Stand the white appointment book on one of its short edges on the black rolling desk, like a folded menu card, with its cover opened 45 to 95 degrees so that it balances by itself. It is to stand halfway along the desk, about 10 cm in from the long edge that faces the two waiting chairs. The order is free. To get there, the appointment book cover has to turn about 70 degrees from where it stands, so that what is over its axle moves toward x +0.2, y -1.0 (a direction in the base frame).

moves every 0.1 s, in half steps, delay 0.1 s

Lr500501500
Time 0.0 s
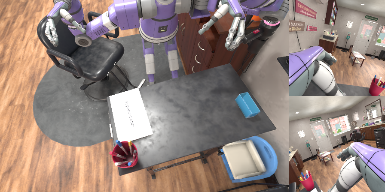C560 R418598379552555434435475428096t515488623i521606624m504606625r487607622e395651443 L548594357441563449450520584096t515512623i521394624m504394625r487393622e627611413

R501504499500498497500t500506501i500494501m500494500r500494500 L499502499503500503500t500494501i500506501m500506500r500506500
R501508496503496494500t500511501i500489501m500488500r500488500 L496504499506502506500t500489501i500511501m500512500r500512500
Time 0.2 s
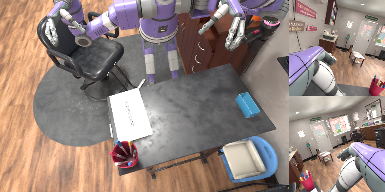C560 R418598379552554434435475428096t515488623i521605624m504606625r487607622e395651443 L548594357441563450450520584096t515512623i521395624m504394625r487394622e627611413

R506518492507492485500t500511501i500488501m500488500r500488500 L492506497511502514500t500488501i500512501m500512500r500512500
R512528486512488475500t500512500i500488500m500488500r500488500 L487510496521504524500t500487500i500512500m500512500r500512500
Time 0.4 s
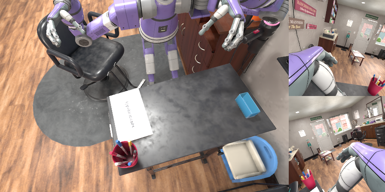C560 R418599378555554436436478427086t515496624i521597626m504598625r488598622e396651444 L548595357438562452450516585086t515504624i521403626m504402625r487402622e627611413

R517540483516482465500t500512500i500489500m500488500r500488500 L479514495530506535500t500488500i500511500m500512500r500512500
R523550481521476458500t500512500i500489500m500488500r500488500 L472516497536508543500t500488500i500511500m500512500r500512500
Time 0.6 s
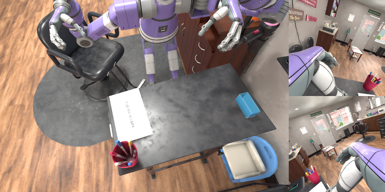C560 R420602377564550442438489422073t515503624i521590626m504591625r488591622e396653444 L546596356431559458450503587072t515497624i521410626m504409625r488409622e626612412

R526554481522474451500t500512500i500489500m500488500r500488500 L463514499541510549500t500487500i500511500m500512500r500512500
R529554484525474445500t500511500i500489500m500488500r500488500 L460512502546510553500t500489500i500511500m500512500r500512500
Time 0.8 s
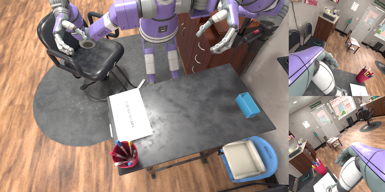C560 R423607375577543452445505417058t515510624i521583626m504583625r488583622e398656444 L542597357421552468454483587058t515489624i521417626m504417625r488417622e625614411

R530550488527474444500t500510500i500495500m500495500r500495500 L457506505546508553500t500501500i500501500m500501500r500505500
R533548494527474444500t500502500i500494500m500495500r500495500 L456502506547508552500t500492499i500505499m500503499r500505500
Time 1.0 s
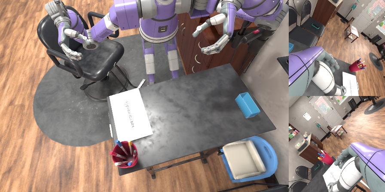C560 R427612374588530464456524413044t515517624i521576626m504576625r488576622e401660445 L537598357410539479463460584043t515482624i521424626m504424625r488424622e624618409

R533544496525476445500t500502500m500497500 L456498506547508552500t500499500i500504500m500503500
R533540496525476443500t500501500m500498500 L455494508548508550500t500496500
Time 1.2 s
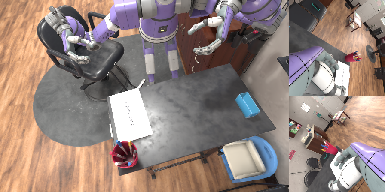C560 R431617374596513475471540413040t515519624i521574626m504574625r488574622e403664446 L532597358404525488475440576043t515481624i521424625m504423625r488426622e622621407

R530536499527476444500t501513498i500493499m500496499 L457490508550508549500t500495500i500503500m500501500
R530532502527478444500t500501500i500499500m500499500 L459488506550506549500t501482496i500510498m500504499
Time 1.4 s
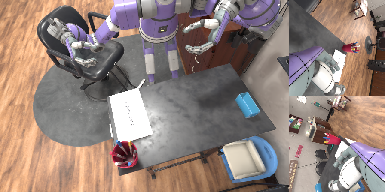C560 R435620374599494484489552415037t515520624i521572626m504573625r488573622e407668447 L527596360401508493490423563038t515480624i521428626m504427625r488427622e620624404

R528528503527478444500t500499500i500501500 L462486503551504548500t500497500i500502500m500502500
R527526505527478444500 L465484504553504546500t500504500i500497500m500501500
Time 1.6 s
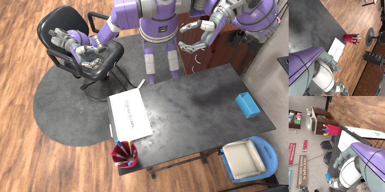C560 R438623374596476490507561421030t515525624i521569625m504571625r488573622e411672448 L523594360401491495506412548025t516470623i521433625m504428625r488427622e618628402

R527526505528476443500t500498500 L466484499556504546500t499509502i500494501
R524524505529476444500 L468484495554504545500
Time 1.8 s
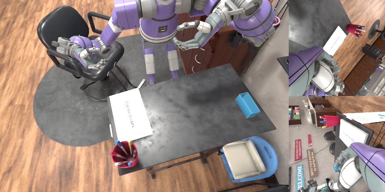C560 R440625375590457495527564428035t515522624i521571625m504572625r488573622e415676449 L519591360403475493522407530032t515475624i521429625m504428625r488427622e615631401

R521522505529478444500 L471484490556504544500e476530490
R517518506527478444500 L473486487559502541500t500501500
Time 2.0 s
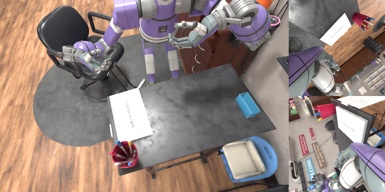C560 R442626376579439497547564439035t515521624i521572625m504572625r488573622e420679450 L516589359409462488537408510035t515478624i521428625m504428625r488427622e612635399

R515518505527478444500 L473490484560502539500
R514520503528476443500 L475494480561502538500
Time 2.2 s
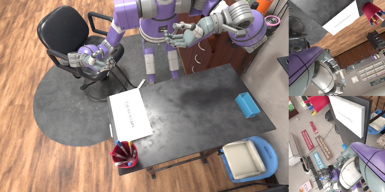C560 R443628376565424496564558449035t515521624i521572625m504572625r488573622e425682452 L513587358415452479551414490036t515478624i521428625m504428625r488427622e610638398

R513520504528476445500 L476498475560502537500
R510518504527476444500 L478502474562500535500
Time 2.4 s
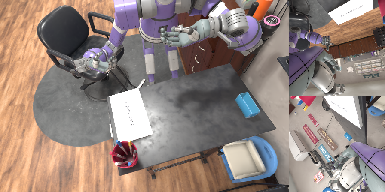C560 R444629376548413492579547461035t515521624i521572625m504572625r488573622e430685453 L511586355422447468561426472036t515479624i521428625m504428625r488427622e607641397

R510520502527476444500 L477508470563498534500
R510520502527476444500e546512528 L478514466563498531500
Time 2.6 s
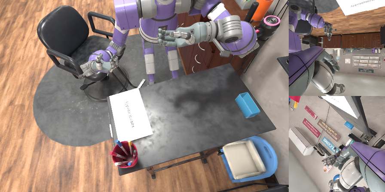C560 R444631377530406486590533473035t515521624i521572625m504572625r488573622e436688456 L509586351429446456570443456036t515479624i521428625m504428625r488427622e604644397

R507522502525474445500e523500541 L480522464564498530500
R507524502525474443500e506492547 L477530464566498528500
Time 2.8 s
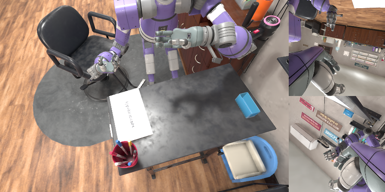C560 R445633376512403479597516484035t515521624i521572625m504572625r488573622e441689459 L507588347435450443576463446036t515479624i521428625m504428625r488427622e603646396

R507528499525474443500e502488545 L475538466566496528500
R507530499527474444500e508490540 L475546466566496525500
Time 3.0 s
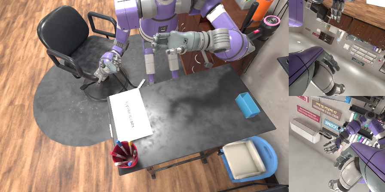C560 R445636376494405470600496494035t515521624i521572625m504572625r488573622e442688464 L504592342440459431579485440036t515479624i521428625m504428625r488427622e602648396

R507526499521478452500e505490531 L481544471558496520500
R507520499515484464500e497492523 L485538478544496514500
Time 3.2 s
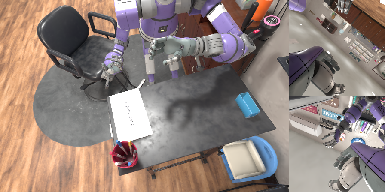C560 R445639376479411460597476502035t515521624i521572625m504572625r488573622e443687468 L502598339445471422580506441036t515479624i521428625m504428625r488427622e602647396

R504516499512488472500e491492517 L488532484535496511500
R504516499510490476500e497494514 L483530488531498509500e528426492
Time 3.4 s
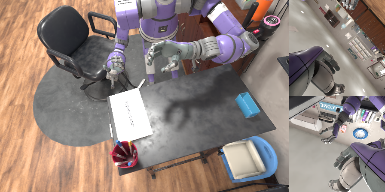C560 R445641375470416455593464505035t515521624i521572625m504572625r488573622e443686470 L501602336447480417581519444036t515479624i521428625m504428625r488427622e604644396

R506516500510488473500e504494513 L485530490531498509500e533384491
R508522500512484466500e504494516 L489542486538496511500e521376491
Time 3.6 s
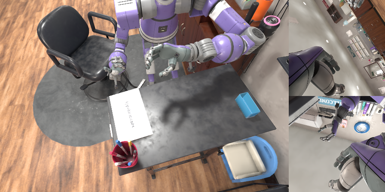C560 R445643375464421450589455507035t515521624i521572625m504572625r488573622e442686472 L499605335448487415580527447036t515479624i521428625m504428625r488427622e607637395

R510526499515482461500e505494517 L489556483546492511500e503408489
R513530499516482456500e501494518 L483568483551492510500e486446486
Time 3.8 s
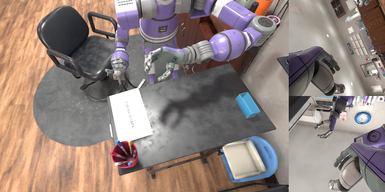C560 R446646375457429444582443510035t515521624i521572625m504572625r488573622e443685474 L498610333450498413580538453036t515479624i521428625m504428625r488427622e609624394

R517534500518478449500e502492520 L479580487556490510500e476460481
R523540500521476444500e507492521 L479590493561488508500
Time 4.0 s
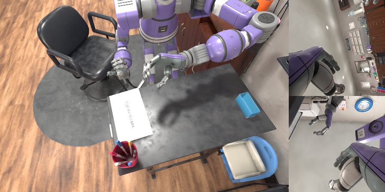C560 R447650374450441436570429511035t515521624i521572625m504572625r488573622e443684475 L496618331452513413579550464036t515479624i521428625m504428625r488427622e608618393

R527542502520476442500e511492520 L479596501561486505500
R530544502520476442500e508494517 L480598505559484504500
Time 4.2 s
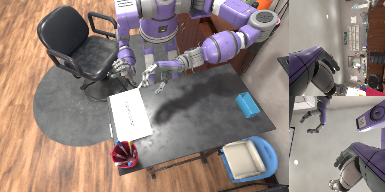C560 R449655374446457428552415511035t515521624i521572625m504572625r488573622e444683478 L494629331456531416579558480036t515479624i521428625m504428625r488427622e605615391

R531542503518476444500e498492513 L483596511555484503500
R531538503518480449500e504494513 L488586514548486501500
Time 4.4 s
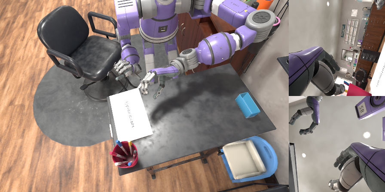C560 R453660374445475420532406508035t515521624i521572625m504572625r488573622e445683479 L492640332460548422578562498036t515479624i521428625m504428625r488427622e602613388

R530530505515484458500e511496514 L493570515538488499500
R524522505509488469500e504498507 L495554515528492498500
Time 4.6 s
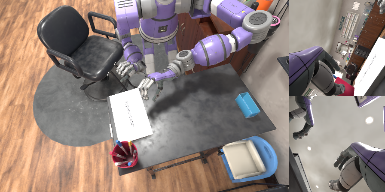C560 R456665374448490415514401504035t515521624i521572625m504572625r488573622e445682481 L491649334464560429578561512036t515479624i521428625m504428625r488427622e598612387

R515514505506492480500e492498500 L497534511518494499500
R507508502503496489500e490498498 L497518506510496499500
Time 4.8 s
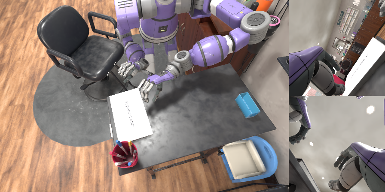C560 R459667375450497413503400501035t515521624i521572625m504572625r488573622e446682482 L491655336466567434578559520036t515479624i521428625m504428625r488427622e596612386

R503504500501498496500
hold
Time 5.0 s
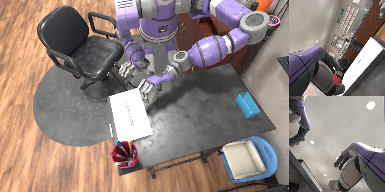C560 R459668375451500413500400500035t515521624i521572625m504572625r488573622e445682482 L490656336467568435578559522036t515479624i521428625m504428625r488427622e596612385

hold
L500500500
L497504500
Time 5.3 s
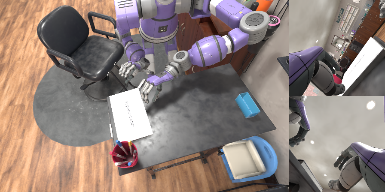C560 R459668375452500413500400500035t515521624i521572625m504572625r488573622e445682481 L491656336467569435578559522036t515479624i521428625m504428625r488427622e595612385

L492512497
L483524497
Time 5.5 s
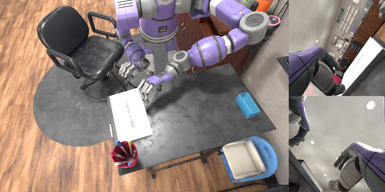C560 R459668375452500413500400500035t515521624i521572625m504572625r488573622e445682481 L490657336467569435578559522036t515479624i521428625m504428625r488427622e595612385

L475538494
L470542492
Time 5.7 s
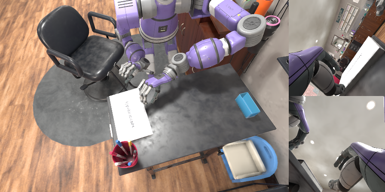C560 R459668375452500413500400500035t515521624i521572625m504572625r488573622e445682481 L488660336467569435578559522036t515479624i521428625m504428625r488427622e594614384

L470538492
L472528494
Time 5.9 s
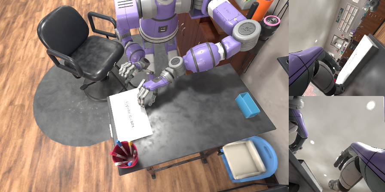C560 R459668375452500413500400500035t515521624i521572625m504572625r488573622e445682481 L485664334467569435578559522036t515479624i521428625m504428625r488427622e591619383

L476516495
L482506495
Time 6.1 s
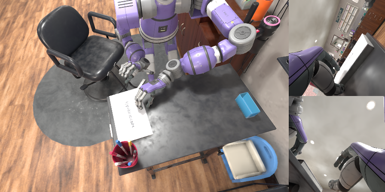C560 R459668375452500413500400500035t515521624i521572625m504572625r488573622e445682481 L482667334467568435578559522035t513478624i521428625m504428625r488427622e588622382

R500500500 L486504494
L489502497t503502501
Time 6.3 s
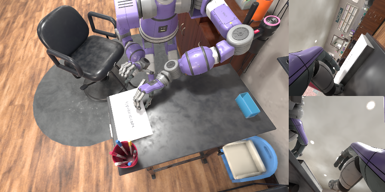C560 R459668375452500413500400500035t515521624i521572625m504572625r488573622e445682481 L480667333467568435578559522035t513477624i521428625m504428625r488427622e586622381

L494500500
L496494499t504502501
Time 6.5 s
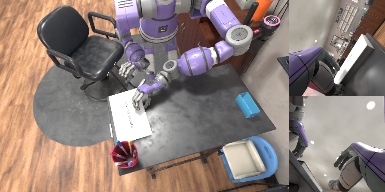C560 R459668375452500413500400500035t515521624i521572625m504572625r488573622e445682481 L479667333467568435578558522035t512478624i521428625m504428625r488427622e585623381

L496486499t505502500e494482497
L492472497t504501500e490470496
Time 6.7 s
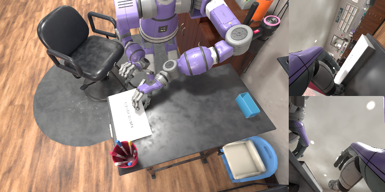C560 R459668375452500413500400500035t515521624i521572625m504572625r488573622e445682481 L479666333467569435578558522037t515479625i521428625m504428625r488427622e584622381

L486460497e490464496
L480452497t499499500i500505500m500504500r500505500e485460495
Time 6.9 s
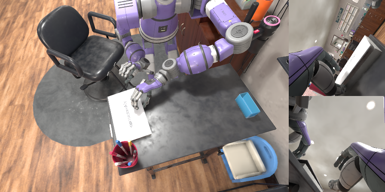C560 R459668375452500413500400500035t515521624i521572625m504572625r488573622e445682481 L478663333467569435578559522038t517481625i521428625m504428625r488427622e583619380

L479446495t498499500e483450497
L479444493i500505500m500504500r500505500
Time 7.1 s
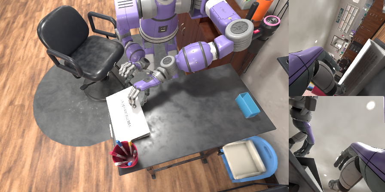C560 R459668375452500413500400500035t515521624i521572625m504572625r488573622e445682481 L476657332467569435578559522036t517481625i521430625m504430625r488430622e582615380

L475446491i500505500m500504500r500505500
L471448490i500505500m500504500r500505500
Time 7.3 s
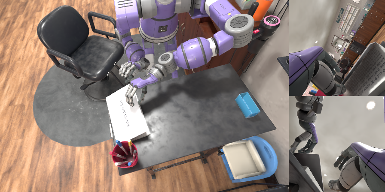C560 R459668375452500413500400500035t515521624i521572625m504572625r488573622e445681481 L474652331467569435578559522033t515481625i521433625m504432625r488433622e580610380

L465448489i500505500m500504501r500505500
L463456491497498497500i500506500m500504501r500505500
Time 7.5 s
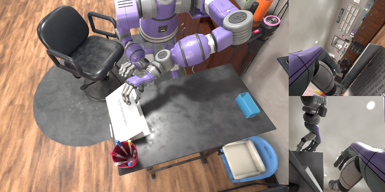C560 R459668375452500413500400500035t515521624i521572625m504572625r488573622e445681481 L470646330467569435578558522030t515481625i521436626m504435625r488436622e577605379

L459468492493494490500i500505500m500505500r500505500e443444505
L459480492492490483500i500506500m500506500r500505500e432446507
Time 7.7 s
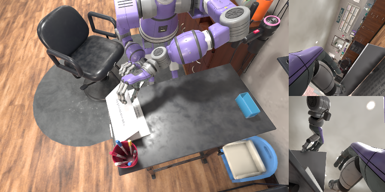C560 R459668375452500413500400500035t515521624i521572625m504572625r488573622e445681481 L466642329469568434579557522027t515480625i521439626m504437626r488439622e573601379

L458486491492490477500i500506500m500506500r500505500e425458508
L459494489493492473500i500506500m500506500r500505500e429462513
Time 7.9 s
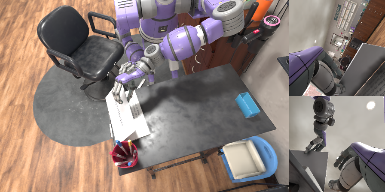C560 R459668375451500413500400500035t515521624i521572625m504572625r488573622e445682481 L462640328476568431582552524024t515480625i521443626m504441626r488442622e565595380

L465500489501496472500i500506500m500506500r500505500e433468514
L472502491503498475500m500506500r500505500e446478513
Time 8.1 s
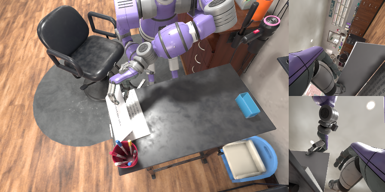C560 R459668375451500413500400500035t515521624i521572625m504572625r488573622e445682481 L458640327485569429586544525020t515480625i521446626m504445626r488445622e558591381

L483502494505500485500t500490499i500504498m500502499e469490508
L492502497503500492500t501481496i499509496m500504497
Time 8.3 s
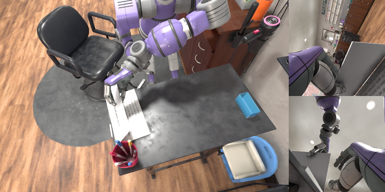C560 R459668375451500413500400500035t515521624i521572625m504572625r488573622e445682481 L456640326491571430590536526016t515480625i521449626m504448626r487448622e552589383

Lt502473493i499512495m500505497
Lt502478493i499510496m500506497
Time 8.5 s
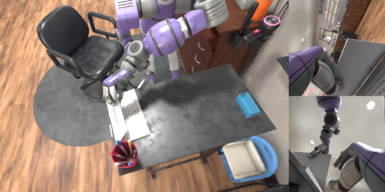C560 R459668375451500413500400500035t515521624i521572625m504572625r488573622e445682481 L455640326493572431590534526002t516468623i521454624m504450624r488449622e549588383

L500500500t501483495i499512495r500504500
Lt501484495i498514494m500504499
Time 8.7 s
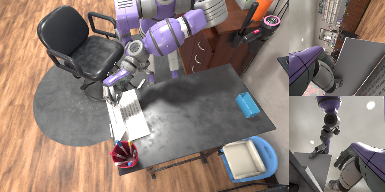C560 R459668375452500413500400500035t515521624i521572625m504572625r488573622e445682481 L455640326493572431590534526000t516465623i521453624m504453623r488449622e549588383

Lt501483494i499515493m501504499
Lt502482494i500515493m501505499
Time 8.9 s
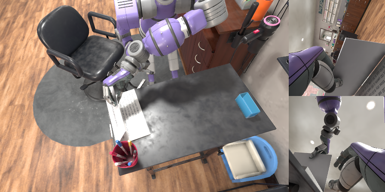C560 R459668375452500413500400500035t515521624i521572625m504572625r488573622e445682481 L455640326493572431590534526000t515466623i519453624m504453623r487453622e549588383

hold
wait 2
R497502494
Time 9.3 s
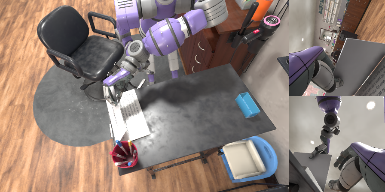C560 R459668375452500413500400500035t515521624i521572625m504572625r488573622e445682481 L455640326493572431590534526000t516466623i522454624m505455624r488453622e549588383

R493506487500498500500 L499502499
R489514477500496500500 L496502499500500497500
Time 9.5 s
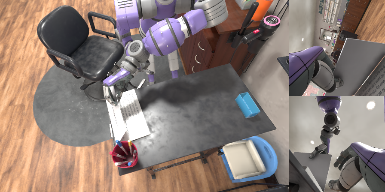C560 R459668374452500413500400500035t515521624i521572625m504572625r488573622e445682481 L455640326493572431590534526000t516466624i522454624m505455624r488453622e549588383

R485518470500494500500 L490498501502500493500e486498503
R487518466 L479496507506500486500e473492509
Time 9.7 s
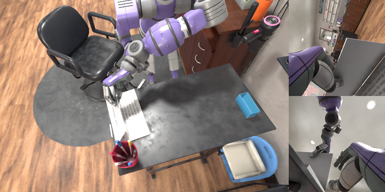C560 R458669372453500412500400500035t515521624i521572625m504572625r488573622e444682479 L455640326493572431590534527000t516466624i522454624m505455624r488453622e549588384

R491514467501496499500 L469494514507500482500t502480493e457492513
R499508473 L470494523505502485500e466496511
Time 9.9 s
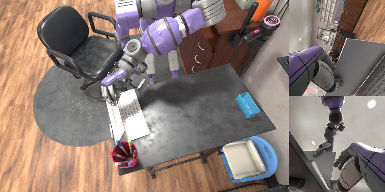C560 R457671369454499411500400500035t515521624i521572625m504572625r488573622e443683477 L453639326497573432592529527000t516467624i522454624m505455624r488453622e546587384

R503502477 L477496531503502489500e480506502
R506500483 L485498531e493514496
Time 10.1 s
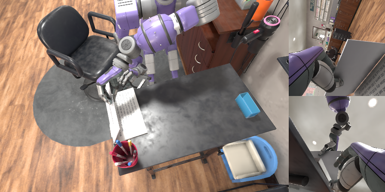C560 R456672365455500411500400500035t515521624i521572625m504572625r488573622e443685474 L450639329501575434594523527000t516466624i522454624m505455624r488453622e542587386

R504500490 L488500531e500520492
R501500496 L488500534e502524490
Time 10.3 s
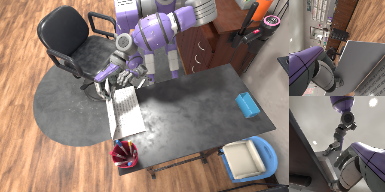C560 R457672363455500411500400500035t515521624i521572625m504572625r488573622e443686473 L448639332503575434594520527000t516467624i522454624m505455624r488453622e541588385

Rt500502500i500497500m500497500r500497500 L489500532e500522492
R500500500t500504500i500495500m500495500r500495500 L492500524e502520493
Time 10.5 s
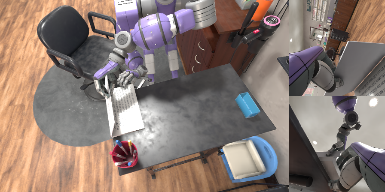C560 R457672363455500411500400500035t515521624i521572625m504572625r488573622e444686472 L447639335503575434594520527000t516467624i522454624m505455624r488453622e541590384

Rt500504500i500495500m500495500r500495500 L496500513e500516494
Rt500504500i500494500m500495500r500495500 Le501512496
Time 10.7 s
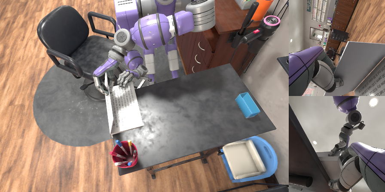C560 R457672363455500411500400500031t515523624i521569626m504569625r488570622e444686472 L446639338503575434594520527000t516467624i522455624m505455624r488453622e542592383

Rt500504500i500495500m500495500r500495500
Ri500494500m500495500r500495500
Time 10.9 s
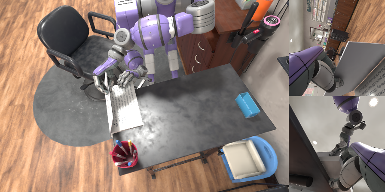C560 R457672363455500411500400500026t515525624i521566626m504566625r488567622e444686472 L446639339503575434594520527000t516467624i522455624m505455624r488453622e542594383

R500498500t500504500i500494500m500495500r500495500
R500496500t500504500i500494500m500495500r500495500
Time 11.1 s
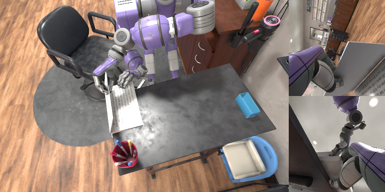C560 R457672363455500411500400500020t515528624i521562626m504563625r488564622e444686472 L446639339503575434594520527000t516467624i522455624m505455624r488453622e542594383

R500494500t500504500i500498500m500495500r500495500
R500496500t500504500m500495499r500494500
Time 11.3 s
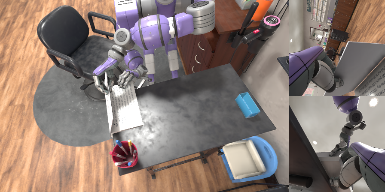C560 R457672363455500411500400500015t515530624i521559626m504560626r488561622e444686472 L446639339503575434594520527000t516467624i522455624m505455624r488453622e542594383

R500496500t500504500m500494499r500494500
Rt500503499i500496499m500499499r500494500
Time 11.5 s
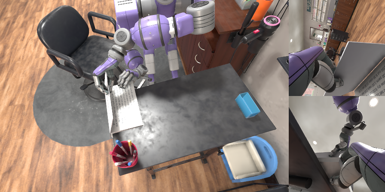C560 R457671363455500411500400500012t515531624i521559626m504558626r488558622e444686472 L446639339503575434594520527000t516467624i522455624m505455624r488453622e542594383

Rt501513496i500491497m500497498r500497499
Rt502522492i499487495m500496497r500496498
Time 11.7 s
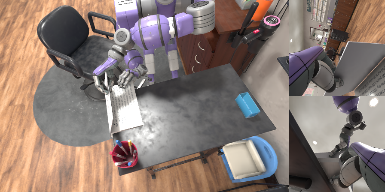C560 R457671363455500411500400500012t515531625i521558626m504556626r487556623e444686472 L446639339503575434594520527000t516467624i522455624m505455624r488453622e542594383

Rt502524491m500495498r501495498
Ri499489496m500495498r501496498
hold
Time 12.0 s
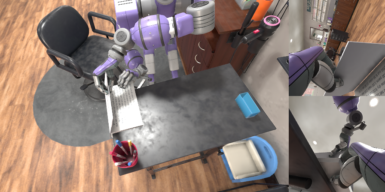C560 R457671363455500411500400500008t515532624i521555625m504556625r487555622e444686472 L446639339503575434594520527000t516467624i522455624m505455624r488453622e542594383

Rr501495498
Rm501495498r500496498e520502509
Re535504516
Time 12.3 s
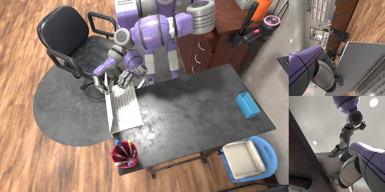C560 R457671363455500411500400500008t515532624i521555625m503556625r487556622e444686472 L446639339503575434594520527000t516467624i522455624m505455624r488453622e542594383

R500498500500498500500e532502516 L501498501500498500500
R500494500500496500500 L503496497500496500500
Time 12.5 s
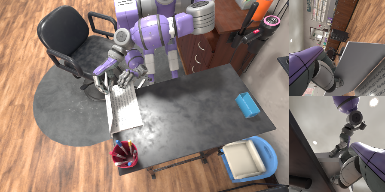C560 R457671363455500411500400500008t515532624i521555625m504556625r487556622e447686474 L446639339503575434594520527000t516467624i522455624m505455624r488453622e542594383

R499488496500492500500 L506490492501492501500e501512496
R499482493503488500500 L513484485504486501500e504522493
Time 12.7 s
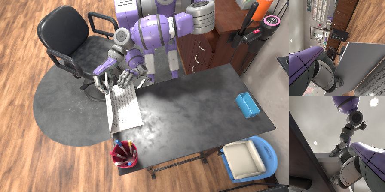C560 R457670363457500410500400500008t515532624i521555625m504556625r487555622e449686475 L446638338503575434594520528000t516467624i522455624m505454624r488453622e542594383

R500476489506482500500 L522478476506480500500e503520494
R499468484507476502500 L528474468507476502500m500505497e500512497
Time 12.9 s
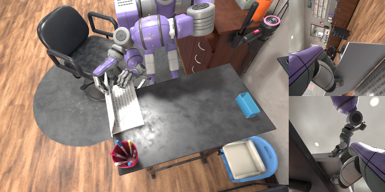C560 R457669362461501408500400499008t515532624i521555625m504556625r487555622e447685475 L448637337506576436592521533000t516467624i522455624m505454624r488453622e542596382

R499464479508470503500 L535472461508470503500
R502464476510468504500 L542476457510468504500
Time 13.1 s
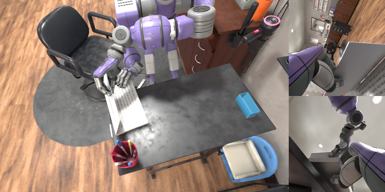C560 R458665360469503405501400496008t515532624i521555625m504556625r487556622e442684476 L451634334511578438589520541000t516467624i522455624m504454624r488453622e542598382

R505464470513466507500 L548474451513466507500
R506464466513466510500 L553478449514464509500e503486503
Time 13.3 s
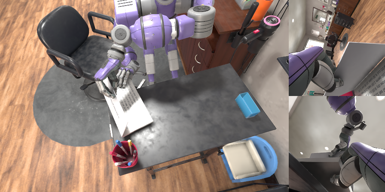C560 R458662358480507402504400493008t515532624i521555625m504556625r487556622e436682475 L455632329516580443583520552000t516467624i522455624m504455624r488453622e542597382

R509464463513466510500 L558478450513466510500e507482502
R512462461514466512500 L562478449514466512500e513484502
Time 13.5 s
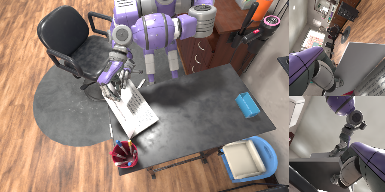C560 R459658354492511401508401488008t515532624i521555625m504556625r487555622e430680472 L461630324521584450575520563000t516467624i522455624m504455624r488453622e542596382

R515462461514470512500 L565480452514470512500
R516462459512474513500 L563480456512472513500
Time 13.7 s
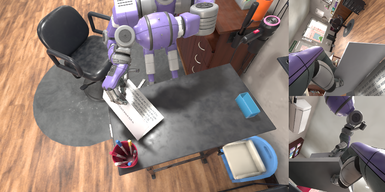C560 R461655350504516401514402485008t515532624i521555625m504556625r487555622e424678468 L467628319523587456566519573000t516467624i522455624m504455624r488453622e544594382

R518462464511476514500 L559482460511476514500
R523456461511474517500e605570433 L566482459512476516500
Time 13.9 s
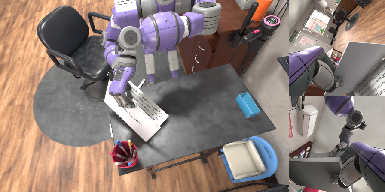C560 R463651346513521403521404482008t515532624i521555625m504556625r487555622e423679464 L474626314523590463557518580000t516467624i522455624m504455624r488453622e546594382

R529454458514474520500e580554404 L576480458514474520500
R532456455515476522500e516518387 L580482459514476523500
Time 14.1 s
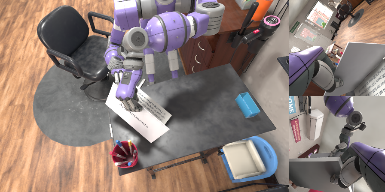C560 R466646342521525405528406481008t516533624i521556625m504556625r487555622e434687457 L481624310520593469548518586000t516467624i522455624m504455624r488453622e549594381

R533454454515476524500i499488495m500496499r501496498e477492378 L581482461515476524500
R538452455514478526500 L581484466514476526500
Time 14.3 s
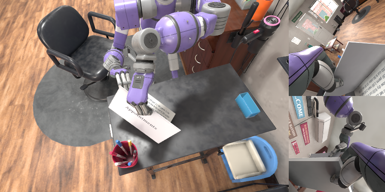C560 R469642337527532409538410479008t516533624i521556625m504556625r487555622e437689445 L489622306515596476539517590000t516467624i522455624m504455624r488453622e554595381

R542448457512480527500 L586486468512478527500
R545450460512482527500 L584490472509480527500
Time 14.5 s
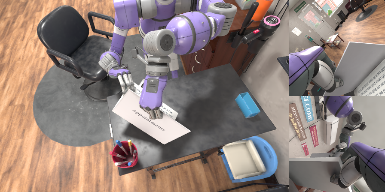C560 R474637332531540413548415478008t516533624i521556625m504556625r487555622e433686432 L497621302507598482529516594000t516467624i522455624m504455624r488453622e559595380

R546450461512482530500 L583492473511482529500
R550452463509482533500 L581496478511482531500
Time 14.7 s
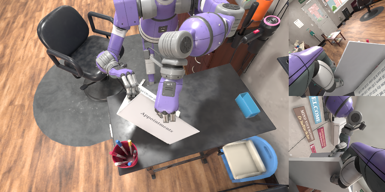C560 R478632328532547418558421478008t516533624i521556625m504556625r487555622e429681419 L506620299498599485521515597000t516467624i522455624m504455624r488453622e565597380

R553454466508482531500 L581500480508484531500
R557456467506484533500 L582502485506484533500
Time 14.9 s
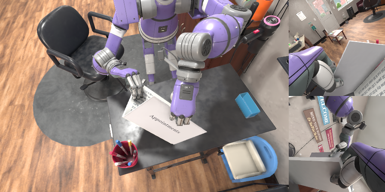C560 R483628324531554422568430479008t516533624i521556625m504556625r487555621e426673407 L514619297488599489513512598000t516467624i522455624m504455624r488453622e571599380

R560458470506486533500e522422407 L579506487506486533500
R561462474505486534500e534424414 L577510490508486534500
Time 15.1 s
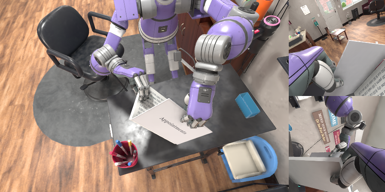C560 R489623321529559425577439482008t516533624i521556625m504556625r487555621e426664396 L522620295477597490505511599000t516467624i522455624m504455624r488453622e579602381

R564466474504486535500 L575516492506486535500
R565470479502486534500 L571520493504486535500
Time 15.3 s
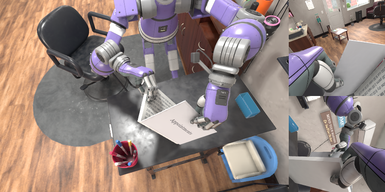C560 R495619318525565428585450484008t516533624i521556625m504556625r487555621e429656387 L530620294465593491499509600000t516467624i522455624m504455624r488453622e586605382

R567472480502486534500 L571522496502488537500
R570476483501488535500 L567528497502488537500
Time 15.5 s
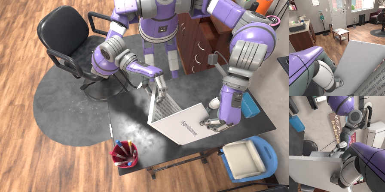C560 R502616315520568430591461488008t516533624i521556625m504556625r487555621e434648380 L537622293454588490493507599000t516467624i522455624m504455624r488453622e592610384

R570482483502488537500 L565532498501488535500
R565486487499490534500 L557532501501490533500e548544529
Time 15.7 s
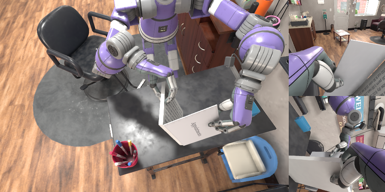C560 R509614313514571431596474492008t516533624i521556625m504556625r487555621e440640374 L544625293443581489487505599000t516467624i522455624m504455623r488453622e598615387

R558490491498490530500 L549530502499492531500e542540529
R548494495499492525500t500522492i500487495r501497499 L538528502499494525500
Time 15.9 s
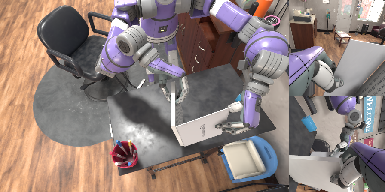C560 R515613312507573432599486496008t516533624i521556625m504556625r487555621e446633370 L550628293434574486483503599000t516467624i522455624m504455623r488453622e603620390

R540498495500494520500 L530524502500494520500
R527498496498496513500 L518518502500496514500
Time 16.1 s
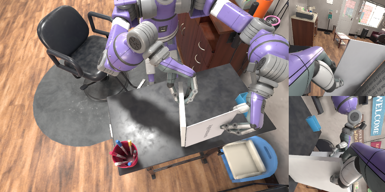C560 R521612311502573432600496499008t516533624i521556625m504556625r487555621e451628368 L554631293427567484480501598000t516467624i522455624m504455623r488453622e607624392

R516498499497498508500 L510510502498498510500
R506498500499498504500 L503504500
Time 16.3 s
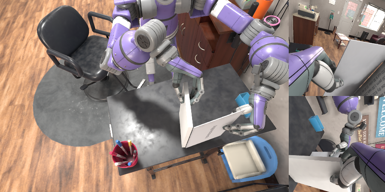C560 R524613310500573432600501501008t516533624i522556625m504556625r488555621e455626367 L556633293424563483479500598000t516467624i522455624m504455623r488453622e608626394

L501502501501500501500
R501500501500500500500 L500500500
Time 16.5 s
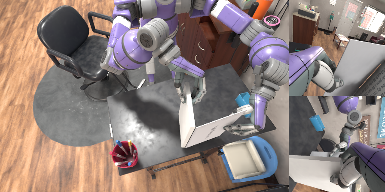C560 R524612310499573431600503501008t516533624i522556625m504556626r488555621e455625367 L556633293423561482478501598000t516467624i522455624m504455623r488453622e609627394

hold
hold
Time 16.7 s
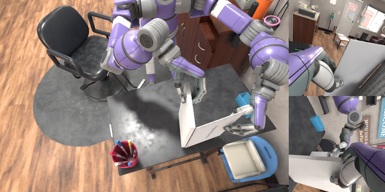C560 R525612310499573431600503502008t516533624i522556625m504556626r488555621e455625367 L557633293423561483478500598000t516467624i522455624m504455623r488453622e609627394

R500502500 L499504501
R500508500 L500508500i497514493m501506497
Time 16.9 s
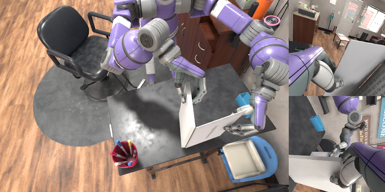C560 R525612310499573431600503502008t516533624i522556625m504556626r488555621e455625367 L557633293423561483478500598000t516467624i522455624m504455623r488453622e609627394

R500512500501500501500 L501514501
R500514500 L501516501500500503500
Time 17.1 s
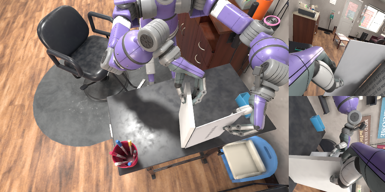C560 R525613310499573431600503501008t516533624i522556625m504556626r488555621e455626367 L556634293423561483478500598000t516467624i522455624m504455623r488453622e609628394

R501514501 L500516500
R500512500 L500514500
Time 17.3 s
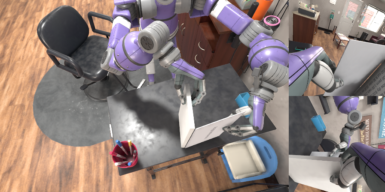C560 R525615310498573432600504502008t516533624i522556625m504556625r488555621e455626367 L556636293423561483478500598000t516467624i521455624m504455624r488453622e609629395

R500508500 L500510500
R500506500 L500506500
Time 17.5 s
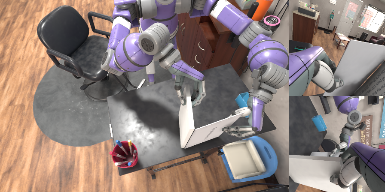C560 R525616310498573432600504502008t516533624i522556625m504556626r488555621e455627367 L556638293422561483478499598000t516467624i521455624m504455624r488453622e609630395

hold
R500504500
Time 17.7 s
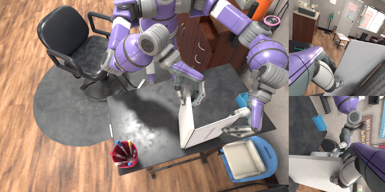C560 R525617310498573432600504502008t516533624i522556625m504556625r488555621e455628367 L556638293422560483478500598000t516467624i521455624m504455624r488453622e609630395

L501504499
hold
Rt499518494i498489496r500498499 L500506500t501483495i498511495m501504498
Rt500507498i499496498m500499499r500499500 Lt500493498i499504498m500502499
Rt500499500i500501500m500501500r500501500 Lt500501500i500499500m500499500
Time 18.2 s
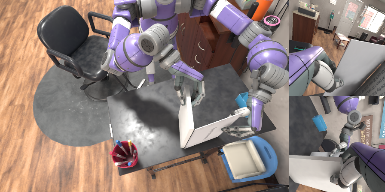C560 R525617311498573432600504501008t516532624i522556625m504556625r488555621e455628367 L556638293422560483478500598000t516467624i522455624m505455624r488453622e609630395

Rt500499500 Lt500501500r500498500
Rt500499500i501502500m500502500r500502500 Lt500501500i500498501m500498500r500497500
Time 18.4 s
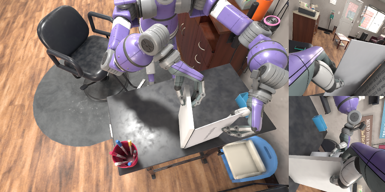C560 R525617311498573432600504502011t516531624i522557625m504557625r488555622e455628367 L556638293422560483478500598000t517469624i521455624m504455624r488453622e609630395

Rt500498500i501502500m500503500r500503500 Lt500501499i500496501m500497500r500496500
Rt500495500i500506500m500506500r500507500 Lt499504499i501492501m500493500r500494500
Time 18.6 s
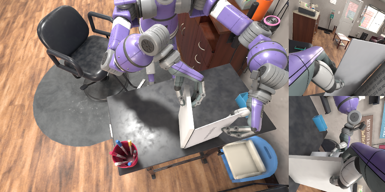C560 R525617311498573432600504502013t516530624i522558625m504558625r488556622e455628367 L556639293422560483478499598001t517470624i521454624m504454624r488451622e609630395

Rt500490500i500512500m500512500r500508500 Lt499510500i500481501m500486501r500488500
Rt500493500i499511500r500509500 Lt499510501i500479501m500482502r500483501
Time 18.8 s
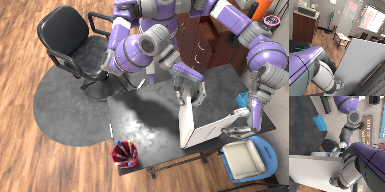C560 R525617310498573432600504502019t516528624i522561625m504561625r488560621e455628367 L556639293422560483478499598007t516472624i521451625m504450623r488448622e609631395

Rt500497500i499507500r500509500 Lt499505500i500485500m500487501r500488500
Lt499499500i500494500m500492501r500492500
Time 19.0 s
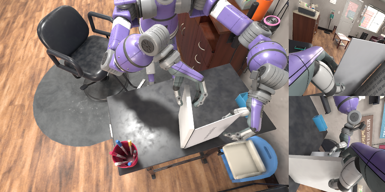C560 R525617310498573432600504502032t516522624i522569625m504569625r488566622e455628367 L556639293422560483478499598027t516479624i521436625m504438625r487437622e609631395

Lt499496500
Rt499499500i500501500m500502500r500502500 Lt500499500i500497500m500496500r500496500
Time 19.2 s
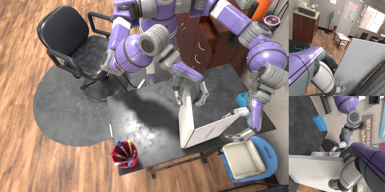C560 R525617310498573432600504502033t516523624i521570625m504570625r488570622e455628367 L556639293422560483478499598030t515478624i521433625m504434625r487433622e609631395

R500496500t499494500i500507500m500507500r500507500 L503498500t500506500i500492500m500491500r500492500
R499490499t500488500i500512500m500513500r500512500 L508498503t500510500i500488500m500488500r500489500
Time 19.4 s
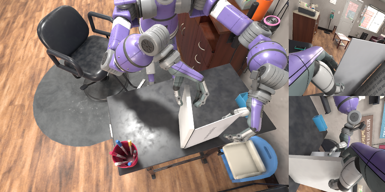C560 R525617310498573432600504502034t515522624i521571625m504571625r488571622e455628367 L556639293422560483478499598030t515477624i521432625m504432625r487431622e609631395

R497472500t500488500i500512500m500512500r500512500 L524496510t500508500
R496456501 L538492516
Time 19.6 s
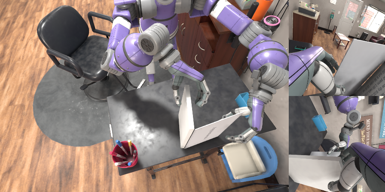C560 R524616310498573432600504502049t515515624i521579626m504579626r488579622e455627367 L558638294422560483478499598045t515483624i521424625m504423625r487423622e609630395

R486444508 L546484525
R473442515 L546478531
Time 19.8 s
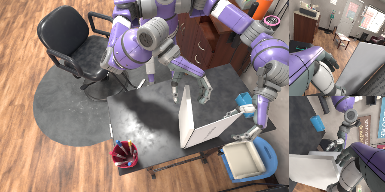C560 R524611311498573432600504502059t515510624i521584626m504584625r488584622e456624367 L562637295422560483478500598050t515485624i521421625m504421625r487421622e612630397

R454442525 L543462539
R443446533 L537448547e540474536
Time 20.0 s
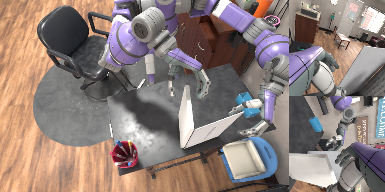C560 R520604312498573432600504502060t515509624i521584626m504584625r488584622e455621366 L567635299422560483478500598050t515486624i521421625m504421625r487421622e615630400

R434448535 L536440552
R437454536 L530444549
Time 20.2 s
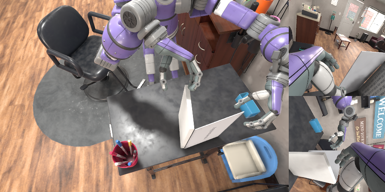C560 R514598316498573432600504502060t515509624i521584626m504584625r488584622e451618367 L571629304422560483478500598050t515486624i521421625m504421625r487421622e619628404

R453466526 L522460534
R476482515 L511478517
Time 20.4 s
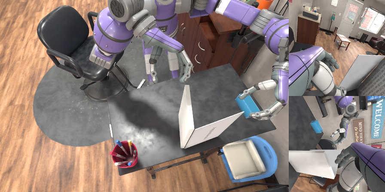C560 R507594320498573432600504502060t515509624i521584626m504584625r488584622e447616368 L574623309422560483478500598050t515486624i521421625m504421625r487421622e623625408

R491494505 L504492504
hold
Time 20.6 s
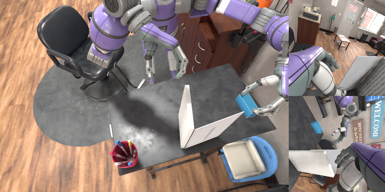C560 R505592321498573432600504502060t515509624i521584626m504584625r488584622e446615368 L575621311422560483478500598050t515486624i521421625m504421625r487421622e624624409

L500500500
hold
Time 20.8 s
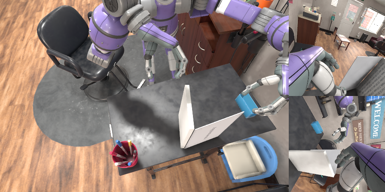C560 R505592321498573432600504502060t515509624i521584626m504584625r488584622e445614368 L575621311422560483478500598050t515486624i521421625m504421625r487421622e624624409

hold
hold
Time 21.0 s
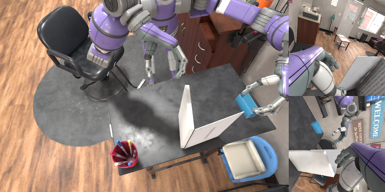C560 R505592321498573432600504502060t515509624i521584626m504584625r488584622e445614368 L575621311422560483478500598050t515486624i521421625m504421625r487421622e624624409

hold
hold
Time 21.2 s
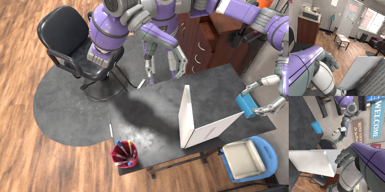C560 R505592321498573432600504502060t515509624i521584626m504584625r488584622e445614368 L575621311422560483478499598050t515486624i521421625m504421625r487421622e624624409

hold
hold
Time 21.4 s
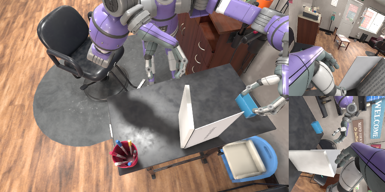C560 R505592321498573432600504501060t515509624i521584626m504584625r488584622e445614368 L575621311422560483478499598050t515486624i521421625m504421625r487421622e624624409

hold
hold
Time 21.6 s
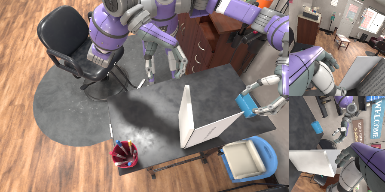C560 R505592321498573432600504502060t515509624i521584626m504584625r488584622e445614368 L575621311422560483478499598050t515486624i521421625m504421625r487421622e624624409

hold
hold
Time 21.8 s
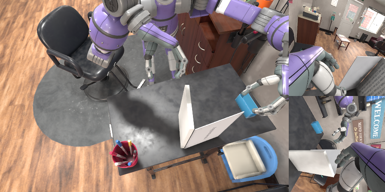C560 R505592321498573432600504502060t515509624i521584626m504584625r488584622e445614368 L575621311422560483478499598050t515486624i521421625m504421625r487421622e624624409

hold
hold
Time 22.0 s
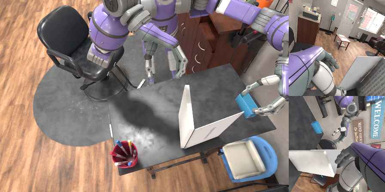C560 R505592321498573432600504502060t515509624i521584626m504584625r488584622e445614368 L575621311422560483478499598050t515486624i521421625m504421625r487421622e624624409

done
